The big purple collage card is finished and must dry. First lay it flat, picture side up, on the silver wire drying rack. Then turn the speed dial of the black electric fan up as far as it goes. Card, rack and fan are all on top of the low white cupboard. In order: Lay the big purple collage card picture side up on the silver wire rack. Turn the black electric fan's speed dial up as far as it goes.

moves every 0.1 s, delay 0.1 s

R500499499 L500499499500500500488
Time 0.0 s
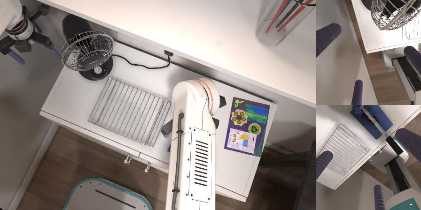C576 R520708285500600500593500462116e508627188 L406712343500600500593500462116e380630249

R505502500502503500500 L499499496
R512508501506507501500 L497499491501501501464
R522514503510513502500 L494500486501502502500
R532518505514518502500 L494500481501502502477
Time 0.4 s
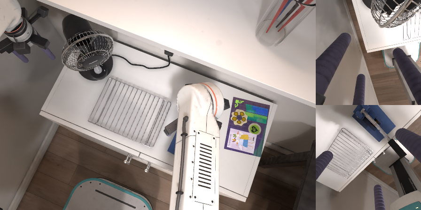C576 R525712287499600508588505452116e510627186 L405713340499600501592501461080e380628246

R537521507516521501500 L494503479501503502500
R538521507517522501500 L496506480501503502486
R538521508517522502500 L498509483502504503500
R538521508517522502500 L500512485503506505492
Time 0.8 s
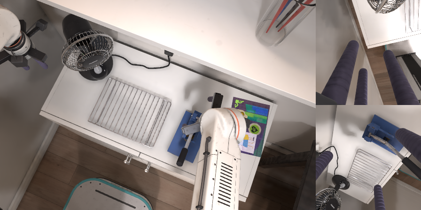C576 R541722290502595531568521430116e514627181 L403715332495600503590506456050e379626238

R539522507517522501500 L503515486503507506500
R540521506517522501500 L506517487503507506492
R540520506517522501500 L507519487503507506500
R540520506517522501500 L508520488503507506492
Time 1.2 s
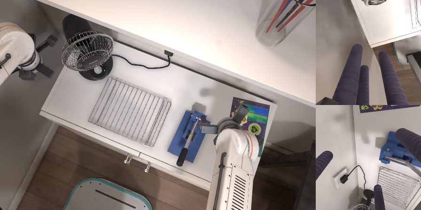C576 R559732294513585551541542419116e517628182 L406723326487599509584516447034e385625233

R539521506517522501500 L508520489503507506500
R540520506517522501500 L508521489503507506492
R540520505517522501500 L508521488503507506500
R540520504517522501500 L508520488503507505496
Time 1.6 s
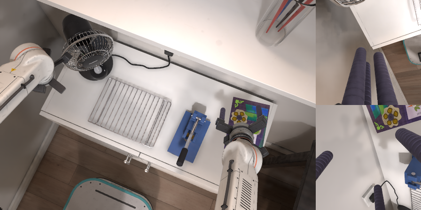C576 R576741297530572563513563423116e523632189 L410733322479597515575526440018e393625230

R539521504517522501500 L507517490503506505500
R538521504516522501500 L505513493503505504500
R535523504516522502500e518523531 L503508495
R530524505517522501500
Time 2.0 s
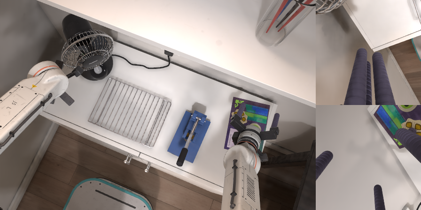C576 R593751299549557566488579440116e532640199 L412739319474595520569533436013e399626228

R524527504517522501500
R520530503517522501500
R514527502515520501500
R508522501511515501500
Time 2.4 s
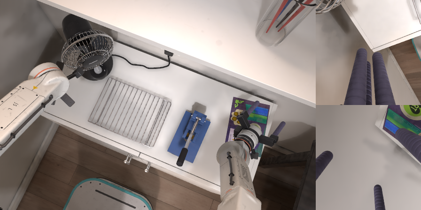C576 R603764301568544559470590467116e537653214 L412739319475595520569532436013e398626227

R503513501507509500500
R500504500 L498499499
hold
hold
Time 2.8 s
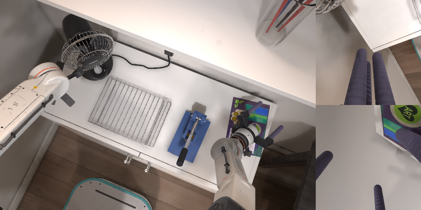C576 R604767301572540556468591475116e538657218 L412739319475595520570532436013e398626227

hold
hold
hold
R498498500
L498499499
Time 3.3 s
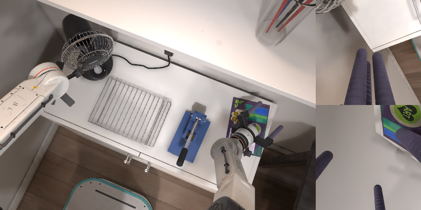C576 R604767301572541556468591475116e538657218 L412739319475595520570532436013e398626228

hold
hold
R499499500
R499505502499500501500
R498512504498500502500
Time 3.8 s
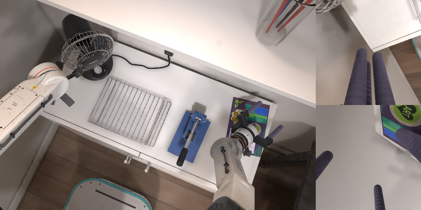C576 R604768301572541556468591475116e538658219 L412739319475595520570532436013e398626227

R497515504498500502500
R497514505498500502500
R497515505498500503500
R497513505 L499499499
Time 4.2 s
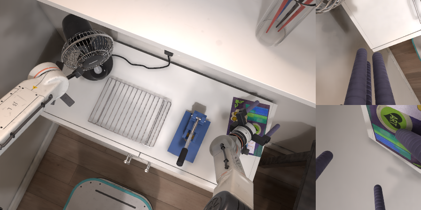C576 R603775304571545555464589472116e539662222 L412739319475595520570532436013e398626227

R498511502499500501500
R499507500e498507508
R499504499
R498502498
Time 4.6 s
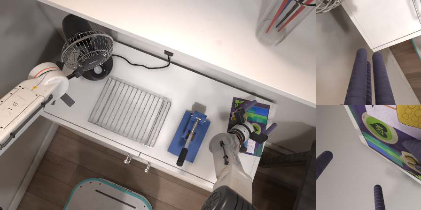C576 R603779305570547554463588471116e539664224 L412739319475595520570532436013e398626227

R496502494500496500500
R493502489500492500500
R489502482500488499500
R486502478501484499500
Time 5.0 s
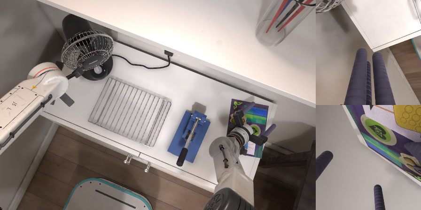C576 R601779302566546560466589469116e543663219 L412739319475595520570532436013e398626227

R484502477501482500500
R483502477500482500500
R482502477500482500500
R481502476500482500500
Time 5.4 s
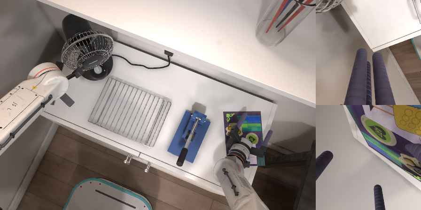C576 R594779293550544575476590463116e555662202 L412739318475595520570532436013e398626228

R481502475500482500500
R481502475501481500500e523509451
R480501474501481500500
R480501474500482500500
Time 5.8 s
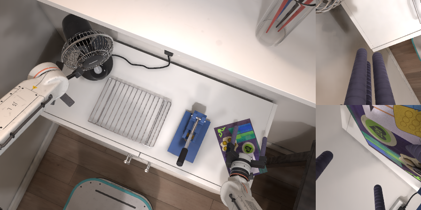C576 R587779282528542586487591460116e564665181 L412739318475595520570532436013e398626228

R480501475500482500500
R480501476501483500500
R481502476501484500500
R481502476500484500500e498496492
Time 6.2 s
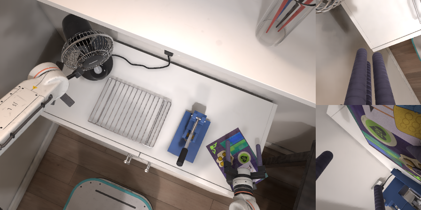C576 R579779272506540591498592460116e568669163 L412739318475595520570532436013e398626228

R481502475500483500500e493488513
R480502474500482500500e493488520
R479502472500482500500
R479502470500482500500
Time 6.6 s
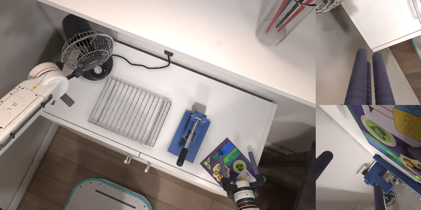C576 R572779262484539591507592462116e565664168 L412739319475595520570532436013e398626228

R482502472500483501500
R486502478500486501500
R490498486500491500500
R494492493e493491513
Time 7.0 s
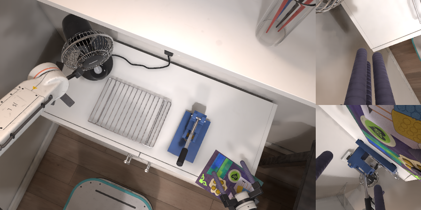C576 R566779251465537586514593466116e565664167 L412739318475595520570532436013e398626228

R496489495500501500489e492489513
R495494491502505500500e497495502
R494499482505508500470e502503495
R494502473508512501500e505507494
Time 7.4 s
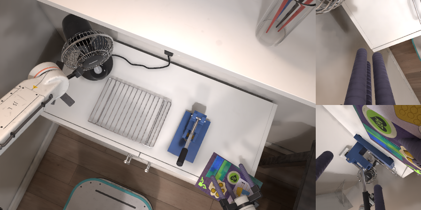C576 R564777248468536588513593467094e563661169 L412739319475595520570532436013e398626228

R493503469509515501482e508511494
R492504469509516500500e510515494
R492503469509516500480e512520486
R492503468509516500500e514525482
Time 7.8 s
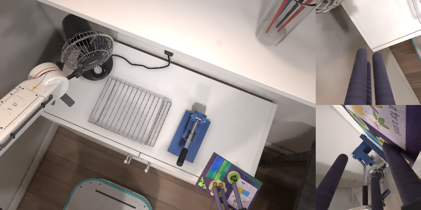C576 R561778234489524597506597477062e567666165 L412739318475595520570532436013e398626228

R492504469509516500481e516530478
R493507471509516500500e517536478
R496511478509515500500e516543477
R499516487509515500500e515550474
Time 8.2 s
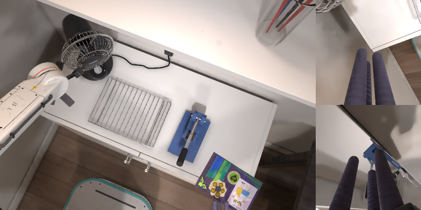C576 R559781221513511599501599489032e573681156 L412739318475595520570532436013e398626228

R501517494508514500500e512548475
R501515497505510500500e505540476
R500509499503506500500
R499503500
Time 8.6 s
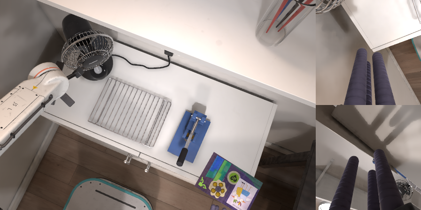C576 R560788219530501595500600499032e576698146 L412739318475595520569532436013e398626228

hold
R499499500500500500500
hold
R501498504
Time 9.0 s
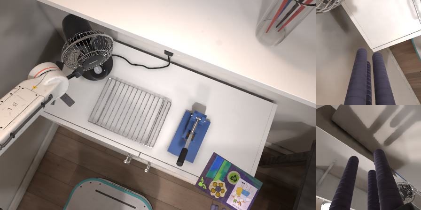C576 R560789219532500595500600500032e577699145 L412739319475595520570532436013e398626228

R505498514500501500500
R507499520
R507499520500501500500
R506498516500501500494
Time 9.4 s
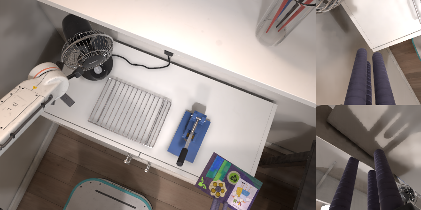C576 R563789227533500594500600500032e577700145 L412739319475595520570532436013e398626228

R504498511
R502498506
R500498503
hold
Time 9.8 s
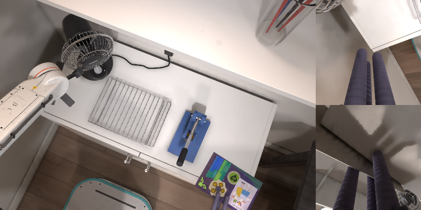C576 R564788230533500594500600500026e577700146 L412739318475595520570532436013e398626228

hold
R499499499500500500474
hold
hold
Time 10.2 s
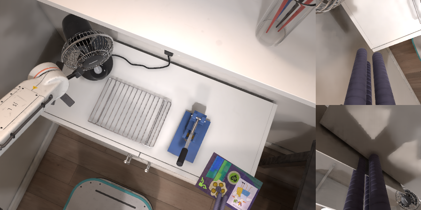C576 R564788230533500594500600500008e577700146 L412739318475595520570532436013e398626228

hold
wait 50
R499497499 L499497500
R499492499e500495498 L499492500e501493502
R498485500e500489497 L498486499e502485502
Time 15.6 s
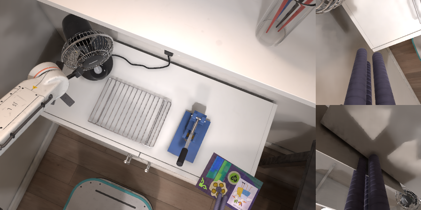C576 R564787230533500594500600500008e577698146 L412737319475595520570532436013e398625228

R498479500e500483499 L498481499e502480502
R499475499e500477502 L499476499e500479501
R499472499e500473504 L499473500e499479500
R499475500e500477502 L498476500e500480500
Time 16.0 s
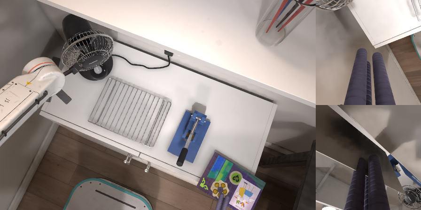C576 R564777230533500594500600500008e577688146 L412727319475595520570532436013e398616227

R499478500e500481500 L498479499e501481501
R499479500e500482500 L499479499e501481501
R499480499e500482499 L499480499e502481502
R499479499e500482499 L499480499e502480502
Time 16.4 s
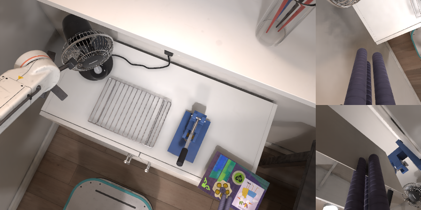C576 R564768230533500594500600500008e577679147 L412718319475595520570532436013e398607227

R499477500e500479500 L498478499e501479502
R499477500e500480500 L498478500e501479502
R499478499e500480500 L498479500e501480502
R499479499e500481500 L499480499e502481502
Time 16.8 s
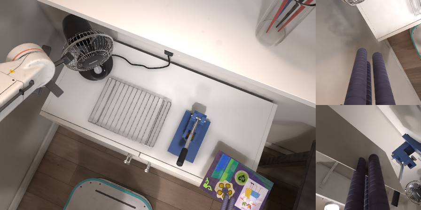C576 R564759230533500594500600500008e577670147 L412709319475595520570532436013e398597227

R499479499e500481500 L499479499e502480501
R499478500e500481499 L498479499e501480502
R498480500e500484498 L498481499e502480503
R498486499e500490495 L498487499e503483505
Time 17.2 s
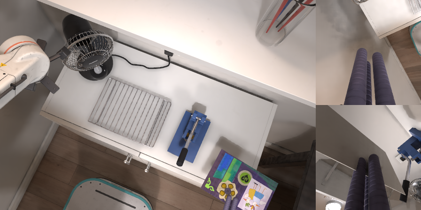C576 R564750230533500594500600500008e577661146 L412700318475595520570532436013e398588227

R499493499 L499494500e503491504
hold
hold
hold
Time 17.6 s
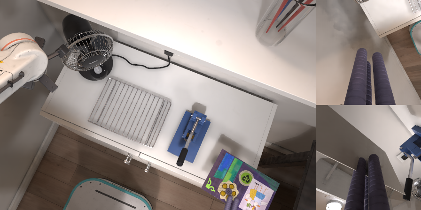C576 R564749230533500594500600500008e577660145 L412699319475595520569532436013e398586228

L498498499
hold
R499493506
R501487515
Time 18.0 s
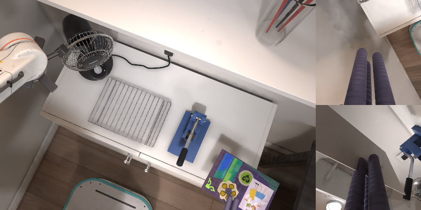C576 R564748231533500594500600500008e577659146 L412699318475595520570532436013e398586228

R502479526
R503471536500499500500
R503467541
R502466542500499500500
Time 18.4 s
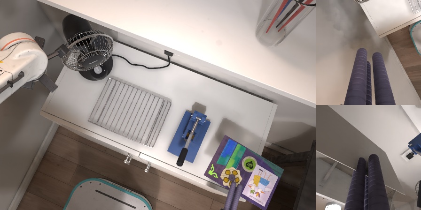C576 R566737246532500595500600500008e576650151 L412699319475595520569532436013e398586228

R499467542500499500500
R495468542500498500500
R487470541
R479473540500498500500
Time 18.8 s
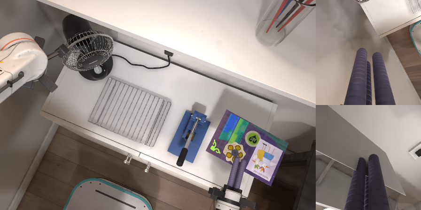C576 R564724265531500595500600500008e574643157 L412699319475595520569532436013e398586228

R472478536e504510508
R468483530500498500500e505515512
R465488525500498500500e504507526
R462492522500498499500e501500540
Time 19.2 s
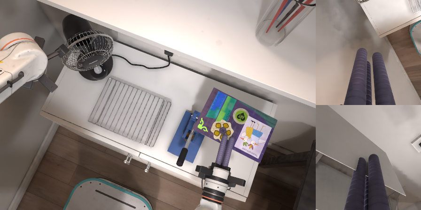C576 R551716279529500596499600500008e576646164 L412699318475595520570532436013e398586228

R460495521500498499500e498500546
R457497520500498500500e495501550
R452498520501498500500
R449499518501498500500
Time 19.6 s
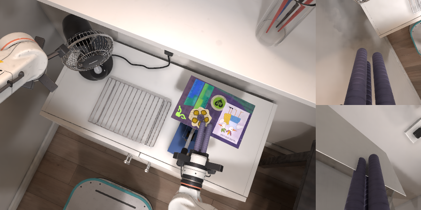C576 R533715289526500596500600500008e573647187 L412699319475595520569532436013e398586228

R447499517500497500500
R447501514
R447503512500498499500
R447509510500498499500
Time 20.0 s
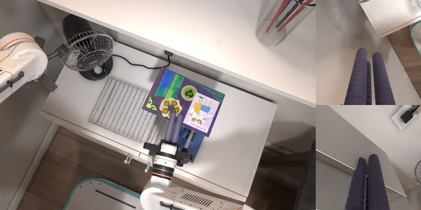C576 R510716295523500597500600500008e563650212 L412699319475595520569532436013e398586227

R448514508500497500500
R450520504501497500500
R453525501
R458532497501499500500
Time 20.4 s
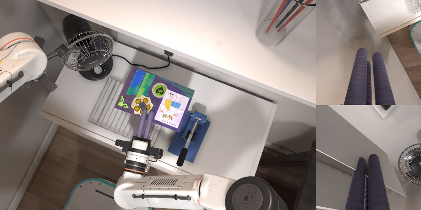C576 R488725298520499598500600501008e548660234 L412699319475595520570532436013e398586227

R463537493501499500500
R469540489
R473542486
R476544484501499500500e472547513
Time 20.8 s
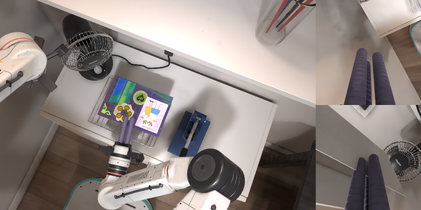C576 R474743294519498598500600502008e531677247 L412699319475595520570532436013e398586227

R479545483e478552505
R481546482
R481545482500499499500
R483537484e493548487
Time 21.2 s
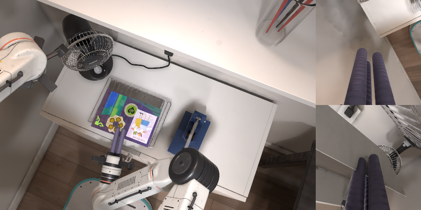C576 R465763287519497598501600503008e523701247 L412699319475595520570532436013e398586227

R488527487501499500500e499539485
R493515492e499521491
hold
R500499499
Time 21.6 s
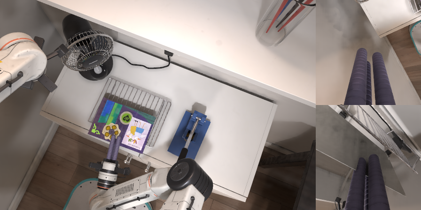C576 R462771284518496598501600504008e524713242 L412699319475595520570532436013e398586228

hold
R500499499
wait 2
R501499498
hold
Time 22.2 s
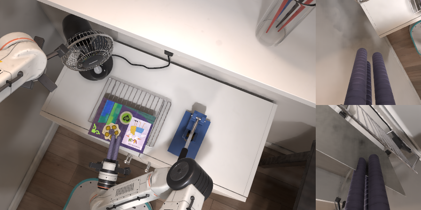C576 R462771284518496598501600504008e524712242 L412699319475595520570532436013e398586228

hold
hold
R498507499500502500500e499511495
R496515500500503500500e499522489
R497516500500503500500e499521489
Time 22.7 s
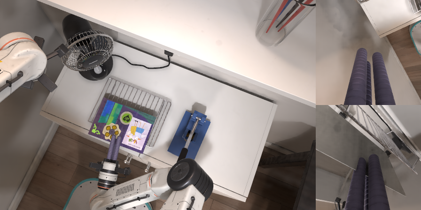C576 R461774284520496598501600504008e524718239 L412699319475595520570532436013e398586228

R498513499e498514492
R498511498e498509494
R499509499500500500522e499507496
Re500503498
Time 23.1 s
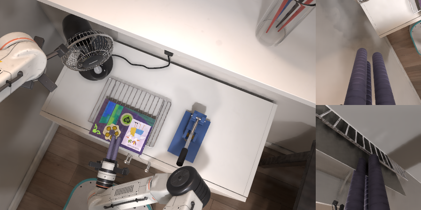C576 R461780284522496597501600504008e523723235 L412699319475595520570532436013e398586228

R500500499
hold
R499500497
R498499491e506509491
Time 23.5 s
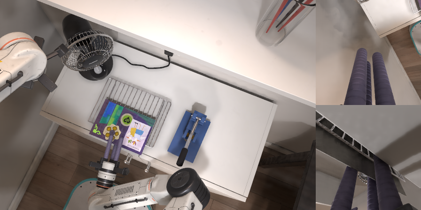C576 R461780284522496597501600504030e524724235 L412699319475595520570532436013e398586228

R496499483e512519479
R495498475e515528466
R494495472499500500515e517528461
R496485482493500501500e520512472
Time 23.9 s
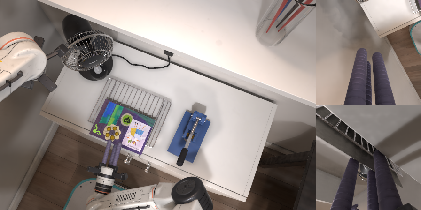C576 R459780276522497597501600503030e530735221 L412699319475595520570532436013e398586228

R500476498488500503536e521489494
R504477514487499504500e518472514
R508483525489499503536
R512488532490500502500
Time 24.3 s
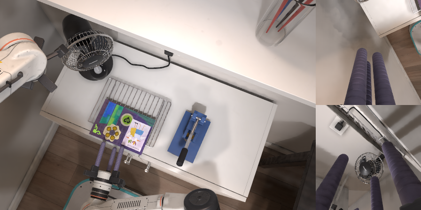C576 R460772278522515597497599486071e538726224 L412699319475595520570532436013e398586228

R514492535491500502531
R515494536492500502500e514472507
R514495533492500502500e513479501
R509500520
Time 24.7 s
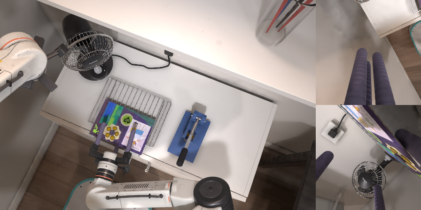C576 R466769294522528594494596473114e543713228 L412699319475595520570532436013e398586227

R502505506
R500507499
R500505499
R502502504
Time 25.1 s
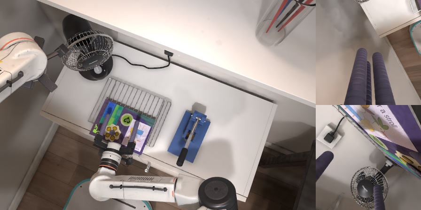C576 R467770297521530593493595470114e544713228 L412699319475595520570532436013e398586227

R505502511
R509502520
R512501525
R512501524e504497498
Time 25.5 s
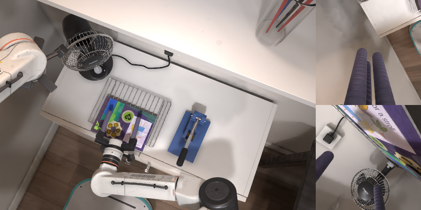C576 R470771303521530593493595470113e545711228 L412699319475595520570532436013e398586228

R510501520e503499498
R507501514e502499499
R504500508
R502494503
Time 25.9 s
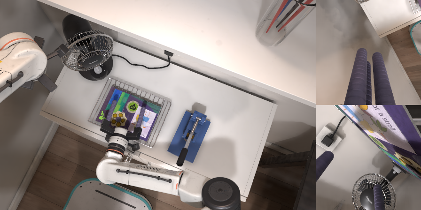C576 R473771311521531593493595470113e546710228 L412699319475595520570532436013e398586227

R501487501500500500500
R500489500
R499495499
hold
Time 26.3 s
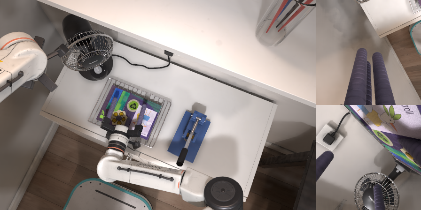C576 R474767312521531593493595470114e546708228 L412699319475595520570532436013e398586227

hold
R504488497499501500500 L500500499500501501500
R510475494497501501500 L501502500
R515462491496502501500e521476490 L503503500501502501500
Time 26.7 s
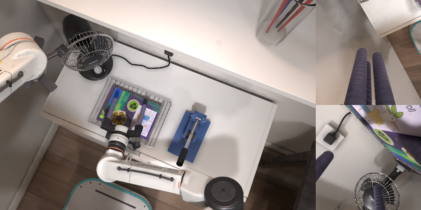C576 R475764312521532592493595469114e549704228 L412699319474594520569533435013e399586228

R520453489495503501500e523471487 L504505500502503502500
R524449488494503502500e525465484 L505508500502504504500
R524453488494503502500e524468482 L506510500502505504500e509505508
R515471492e514482488 L505506500e495501512
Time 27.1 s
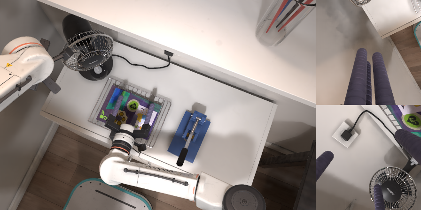C576 R484744307524540589489592462114e560690221 L414702319471593523564537433013e403587229

R504489497e504494496 Le484498515
Re499500501 Le480499516
Le479499516
Le478500517
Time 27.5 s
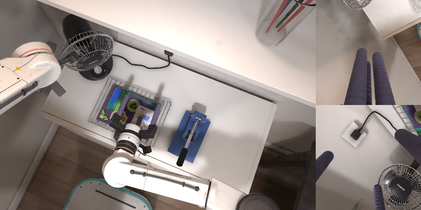C576 R487739306525542587488591460114e561689220 L415704320471592524562538432013e394586234

Le478501518
Le479502518
Le479504518
Le479505519
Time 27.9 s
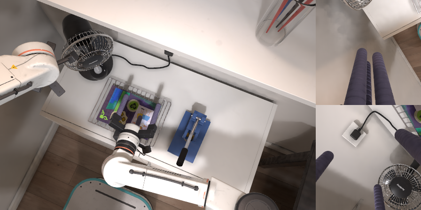C576 R487739306525542588488591460114e561689220 L415703320471592525563538432013e384587241

Le479506520
Le479507520
Le479508520
Le480509520
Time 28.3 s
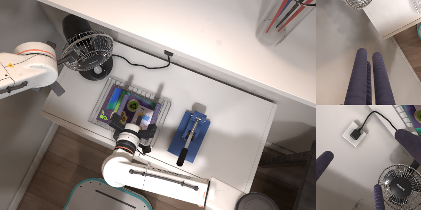C576 R487739306525542588488591460114e561689220 L415703320471592525563538432013e374589248

Le480510520
Le480512520
Le481513521
Le482514520
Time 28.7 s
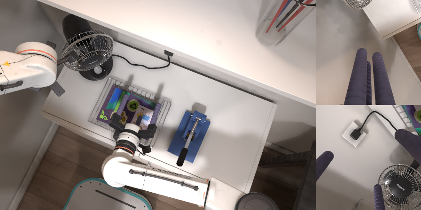C576 R487739306525542588488591460114e561689220 L415703320471592525563538432013e364594255

Le482515520
Le483516520
Le484517520
Le485518519
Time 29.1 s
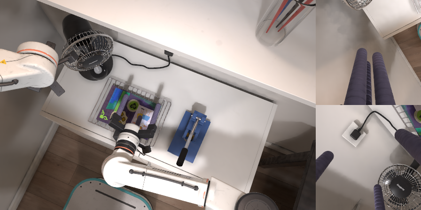C576 R487739306525542588488591460114e561689220 L415703320471592525563538432013e356600263

Le486519519
R507491496498501500500 L505507501502503503500e500516520
R522474490496502501500 L515522504505510508500e527511521
R535463484494503502500 L526534506507516513500e551508522
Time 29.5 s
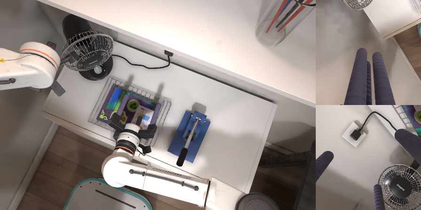C576 R489737305525544586488590458114e564685216 L416706321469591528559541430013e356606271

R543463480493503503500 L532539507509519515500e563511522
R545467480493503503500 L533541508510520516500e567516521
R547472479493503502500 L532542508509520515500e568521517
R548476479493503502500 L531541509509520515500e566526513
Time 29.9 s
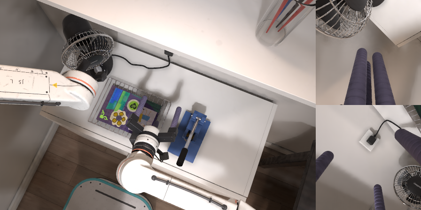C576 R508721297527553580483585450114e576676194 L430724324459578548526560424013e385612279

R549480479493503503500 L530541509509521515500e564532510
R550482479493502503500 L529540510509521515500e560536507
R551482479494502502500 L526539512510521515500e555539505
R545485481495502502500 L521538515509519513500e543540505
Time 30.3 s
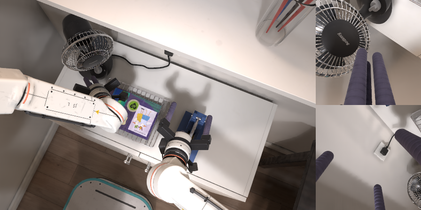C576 R530713288528562573478578442114e580672167 L443742329460561569488571430013e411627283

R534488485495502501500 L513535518506514510500e530539506
R521492491496502501500 L504533521504510507500e517535508
R508495496 L497530525504508505500e508531510
R500498499 L493526524503507504500e503528510
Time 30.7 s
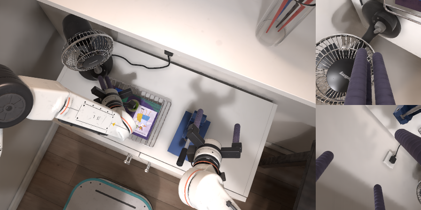C576 R544709283528567569474574438114e580672157 L448757337466549580465573441013e420643286

L493519519502506503500e501521508
L495511512501504502500e500514505
Le499507503
hold
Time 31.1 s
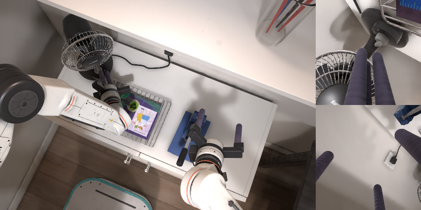C576 R544709283528567569474574438114e580672157 L446765345469546584458572445013e420649288

hold
hold
hold
hold
R498499500 L498499500
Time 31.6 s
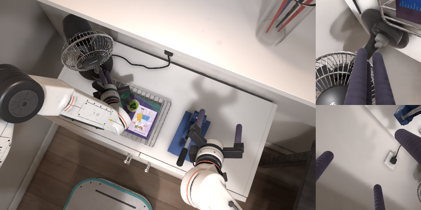C576 R544709283528567569474574438114e580672157 L446765345470546584458573445013e420648288

R497499500
hold
hold
hold
L497501503
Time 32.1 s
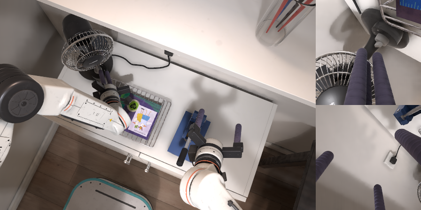C576 R544709283528567569474574438114e580672157 L446765345470546584458573445013e420648288

L495503507
L494505511501501500500
L493507514
L492508515500501500500
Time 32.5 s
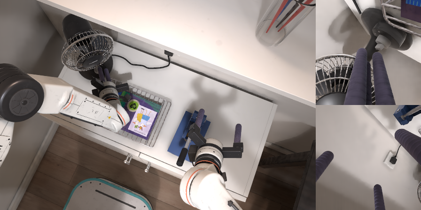C576 R544709283528567569474574438114e580672157 L444767350470545584458573446013e418651290

L493507515500501499500
L494505512
L495503508500501500500
L494501500500501500500e494504504
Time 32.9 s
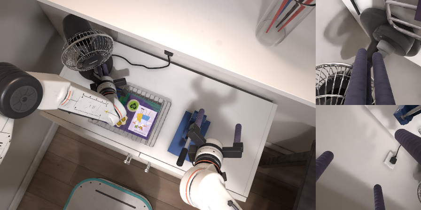C576 R544709283528567569474574438114e580672157 L442770355471545584457573446013e416653292

L493500494
L494499493
L495499494
L494499493
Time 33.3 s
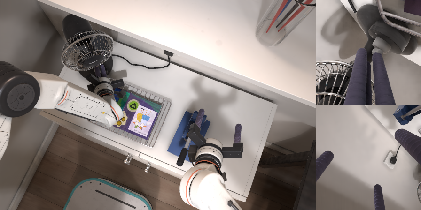C576 R544709283528567569474574438114e580672157 L440770353472545585457573447013e415653292

L493499493
L492499495
L492500497
L491499498
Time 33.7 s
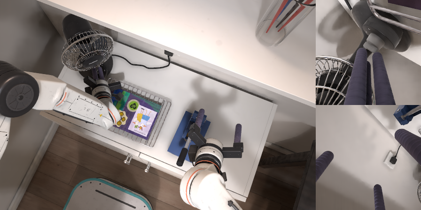C576 R544709283528567569474574438114e580672157 L437770351472545585457573447013e415652292

L491499499
L491499501
L492499502
L493499503
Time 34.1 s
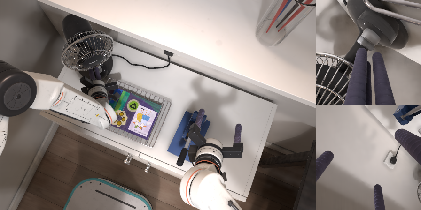C576 R544709283528567569474574438114e580672157 L434770351472545585457573447013e413651292

L493499503
L494499503
L497499502
hold
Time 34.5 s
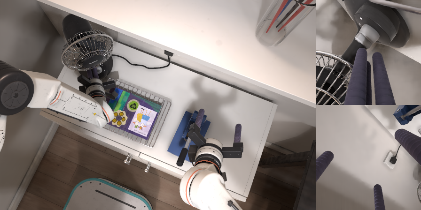C576 R544709283528567569474574438114e580672157 L432770352472545585457573447014e412650293

hold
hold
hold
hold
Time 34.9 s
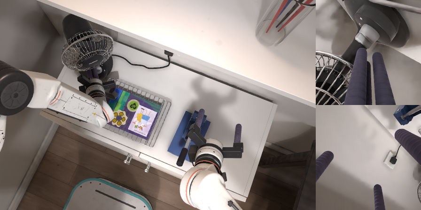C576 R544709283528567569474574438114e580672157 L432770352472545584457573447014e412650293

hold
L500496496e498500501
L503492488
L507487476
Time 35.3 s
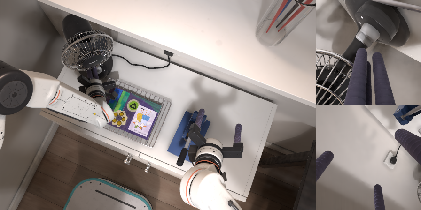C576 R544709283528567569474574438114e580672157 L432769351472545585457573447013e412650293

L510481467501500500508
L510476464e511480487
L508474464500500500540
L504470468500500500540
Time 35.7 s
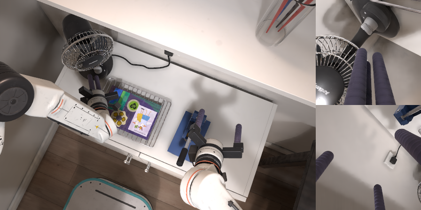C576 R544709283528567569474574438114e580672157 L438759335473545585457573447032e417640286

L502467471500499500540e502471484
L501464472500499500540e498470484
L501464474500499500540e497470482
L500470479500500501522e498476484
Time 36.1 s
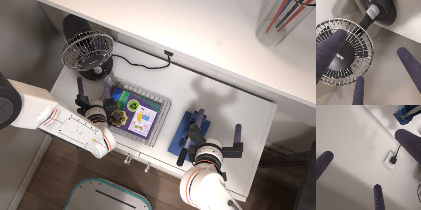C576 R544709283528567569474574438114e580672158 L439744323473545585458573447110e417626278

L500479484e498484489
L499489492500499500500
hold
L499499500
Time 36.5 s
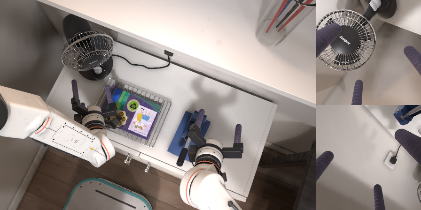C576 R544709283528567569474574438114e580672158 L439739319472545585457573447116e416621275

hold
hold
hold
hold
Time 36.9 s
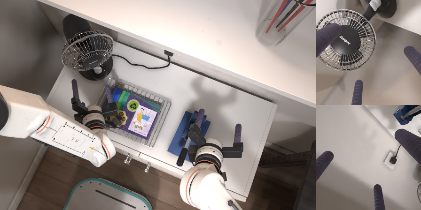C576 R544709283528567569474574438114e580672158 L439739319472545585457573447116e416621275

L499499499
hold
hold
L499500499
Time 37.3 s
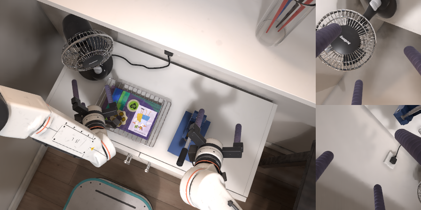C576 R544709283528567569474574438114e580672158 L439738319472545585457573447116e416621275

hold
hold
hold
hold
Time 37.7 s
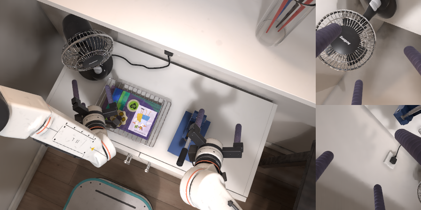C576 R544709283528567569474574438114e580672158 L439739319472545585457573447116e416621275

hold
hold
hold
hold
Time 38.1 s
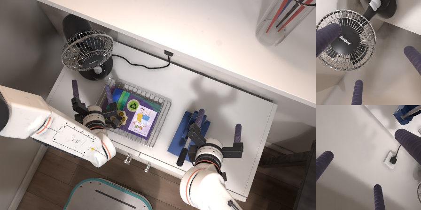C576 R544709283528567569474574438114e580672158 L439739319472545585457573447116e416621275

hold
hold
hold
hold
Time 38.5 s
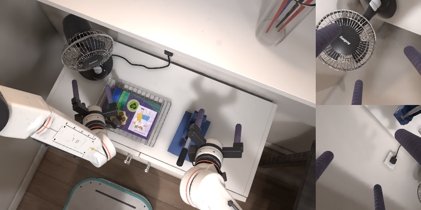C576 R544709283528567569474574438114e580672158 L439739319472545585457573447116e416621275

hold
hold
hold
hold
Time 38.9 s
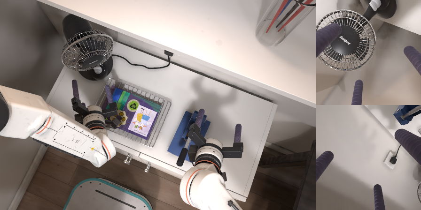C576 R544709283528567569474574438114e580672158 L439739319472545585457573447116e416621275

hold
hold
hold
hold
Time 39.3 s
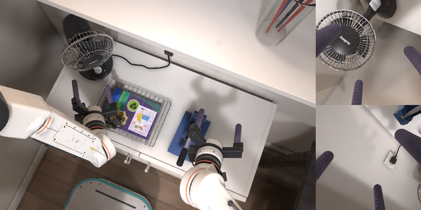C576 R544709283528567569474574438114e580672158 L439739319472545585457573447116e416621275

hold
hold
hold
hold
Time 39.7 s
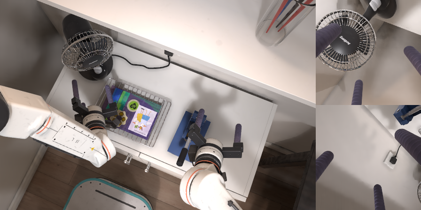C576 R544709283528567569474574438114e580672158 L439739319472545585457573447116e416621275

hold
hold
hold
hold
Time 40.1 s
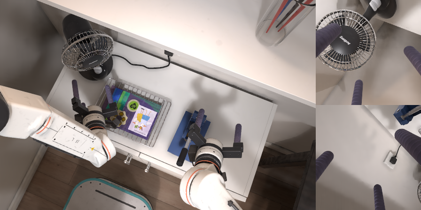C576 R544709283528567569474574438114e580672158 L439739319472545585457573447116e416621275

hold
hold
hold
hold
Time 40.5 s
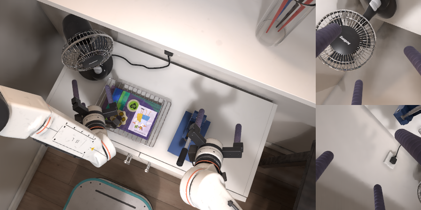C576 R544709283528567569474574438114e580672158 L439739319472545585457573447116e416621275

hold
hold
hold
hold
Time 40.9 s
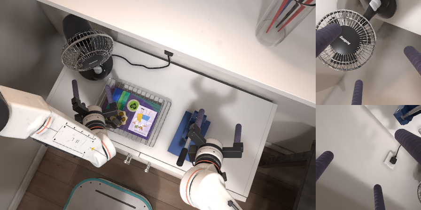C576 R544709283528567569474574438114e580672158 L439739319472545585457573447116e416621275

hold
hold
hold
hold
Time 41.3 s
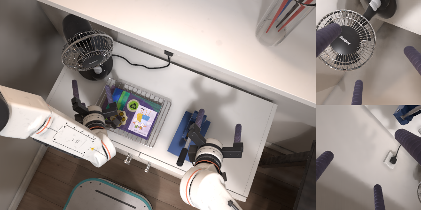C576 R544709283528567569474574438114e580672158 L439739319472545585457573447116e416621275

hold
hold
hold
hold
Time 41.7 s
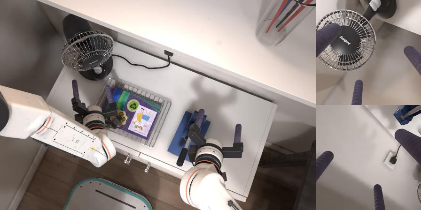C576 R544709283528567569474574438114e580672158 L439739319472545585457573447116e416621275

hold
hold
hold
hold
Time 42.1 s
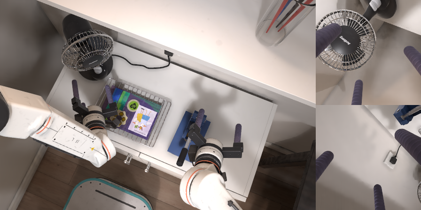C576 R544709283528567569474574438114e580672158 L439739319472545585457573447116e416621275

hold
hold
hold
hold
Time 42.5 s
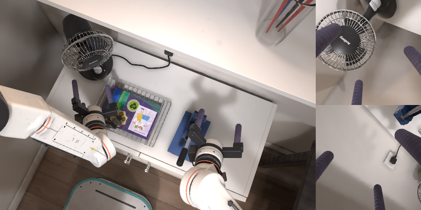C576 R544709283528567569474574438114e580672158 L439739319472545585457573447116e416621275

hold
hold
hold
hold
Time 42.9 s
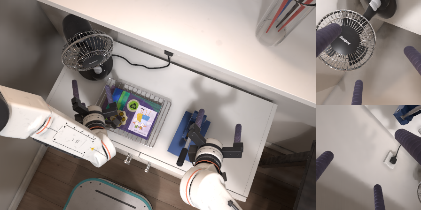C576 R544709283528567569474574438114e580672158 L439739319472545585457573447116e416621275

hold
hold
hold
hold
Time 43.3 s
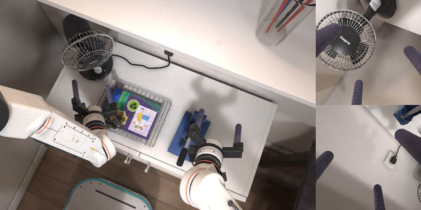C576 R544709283528567569474574438114e580672158 L439739319472545585457573447116e416621275

hold
hold
hold
hold
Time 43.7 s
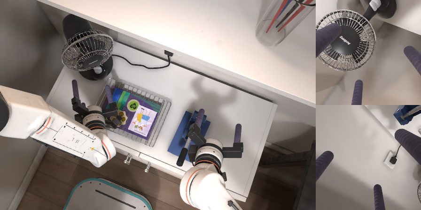C576 R544709283528567569474574438114e580672158 L439739319472545585457573447116e416621275

hold
hold
hold
hold
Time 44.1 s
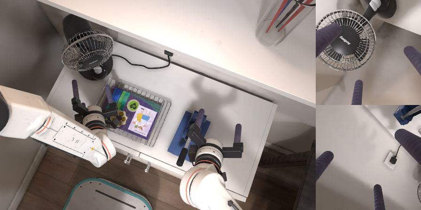C576 R544709283528567569474574438114e580672158 L439739319472545585457573447116e416621275

hold
hold
hold
hold
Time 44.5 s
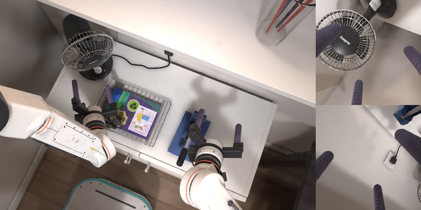C576 R544709283528567569474574438114e580672158 L439739319472545585457573447116e416621275

hold
hold
hold
hold
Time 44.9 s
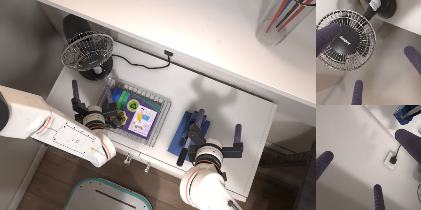C576 R544709283528567569474574438114e580672158 L439739319472545585457573447116e416621275

hold
hold
hold
hold
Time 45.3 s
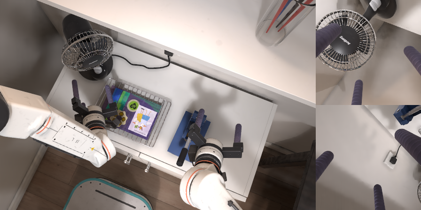C576 R544709283528567569474574438114e580672158 L439739319472545585457573447116e416621275

hold
hold
hold
hold
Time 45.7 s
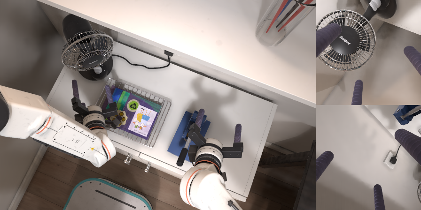C576 R544709283528567569474574438114e580672158 L439739319472545585457573447116e416621275

hold
hold
hold
hold
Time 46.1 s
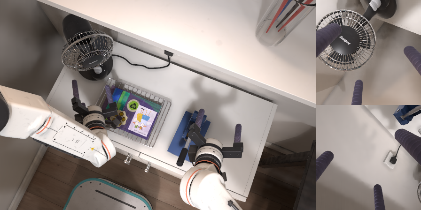C576 R544709283528567569474574438114e580672158 L439739319472545585457573447116e416621275

hold
hold
hold
hold
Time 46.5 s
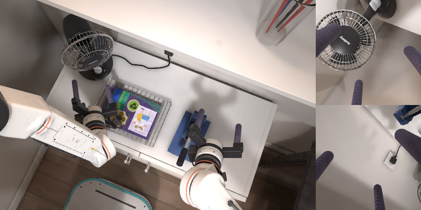C576 R544709283528567569474574438114e580672158 L439739319472545585457573447116e416621275

hold
hold
hold
hold
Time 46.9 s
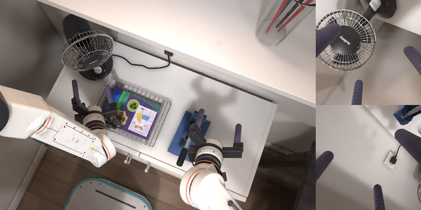C576 R544709283528567569474574438114e580672158 L439739319472545585457573447116e416621275

hold
hold
hold
hold
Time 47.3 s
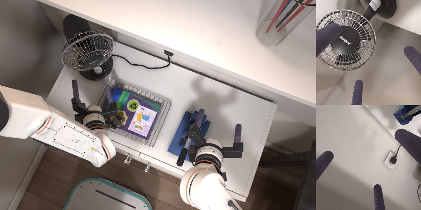C576 R544709283528567569474574438114e580672158 L439739319472545585457573447116e416621275

hold
hold
hold
hold
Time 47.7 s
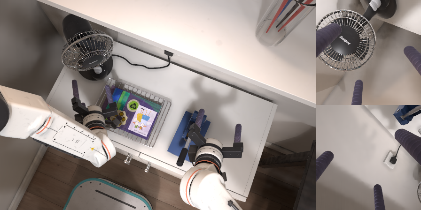C576 R544709283528567569474574438114e580672158 L439739319472545585457573447116e416621275

done
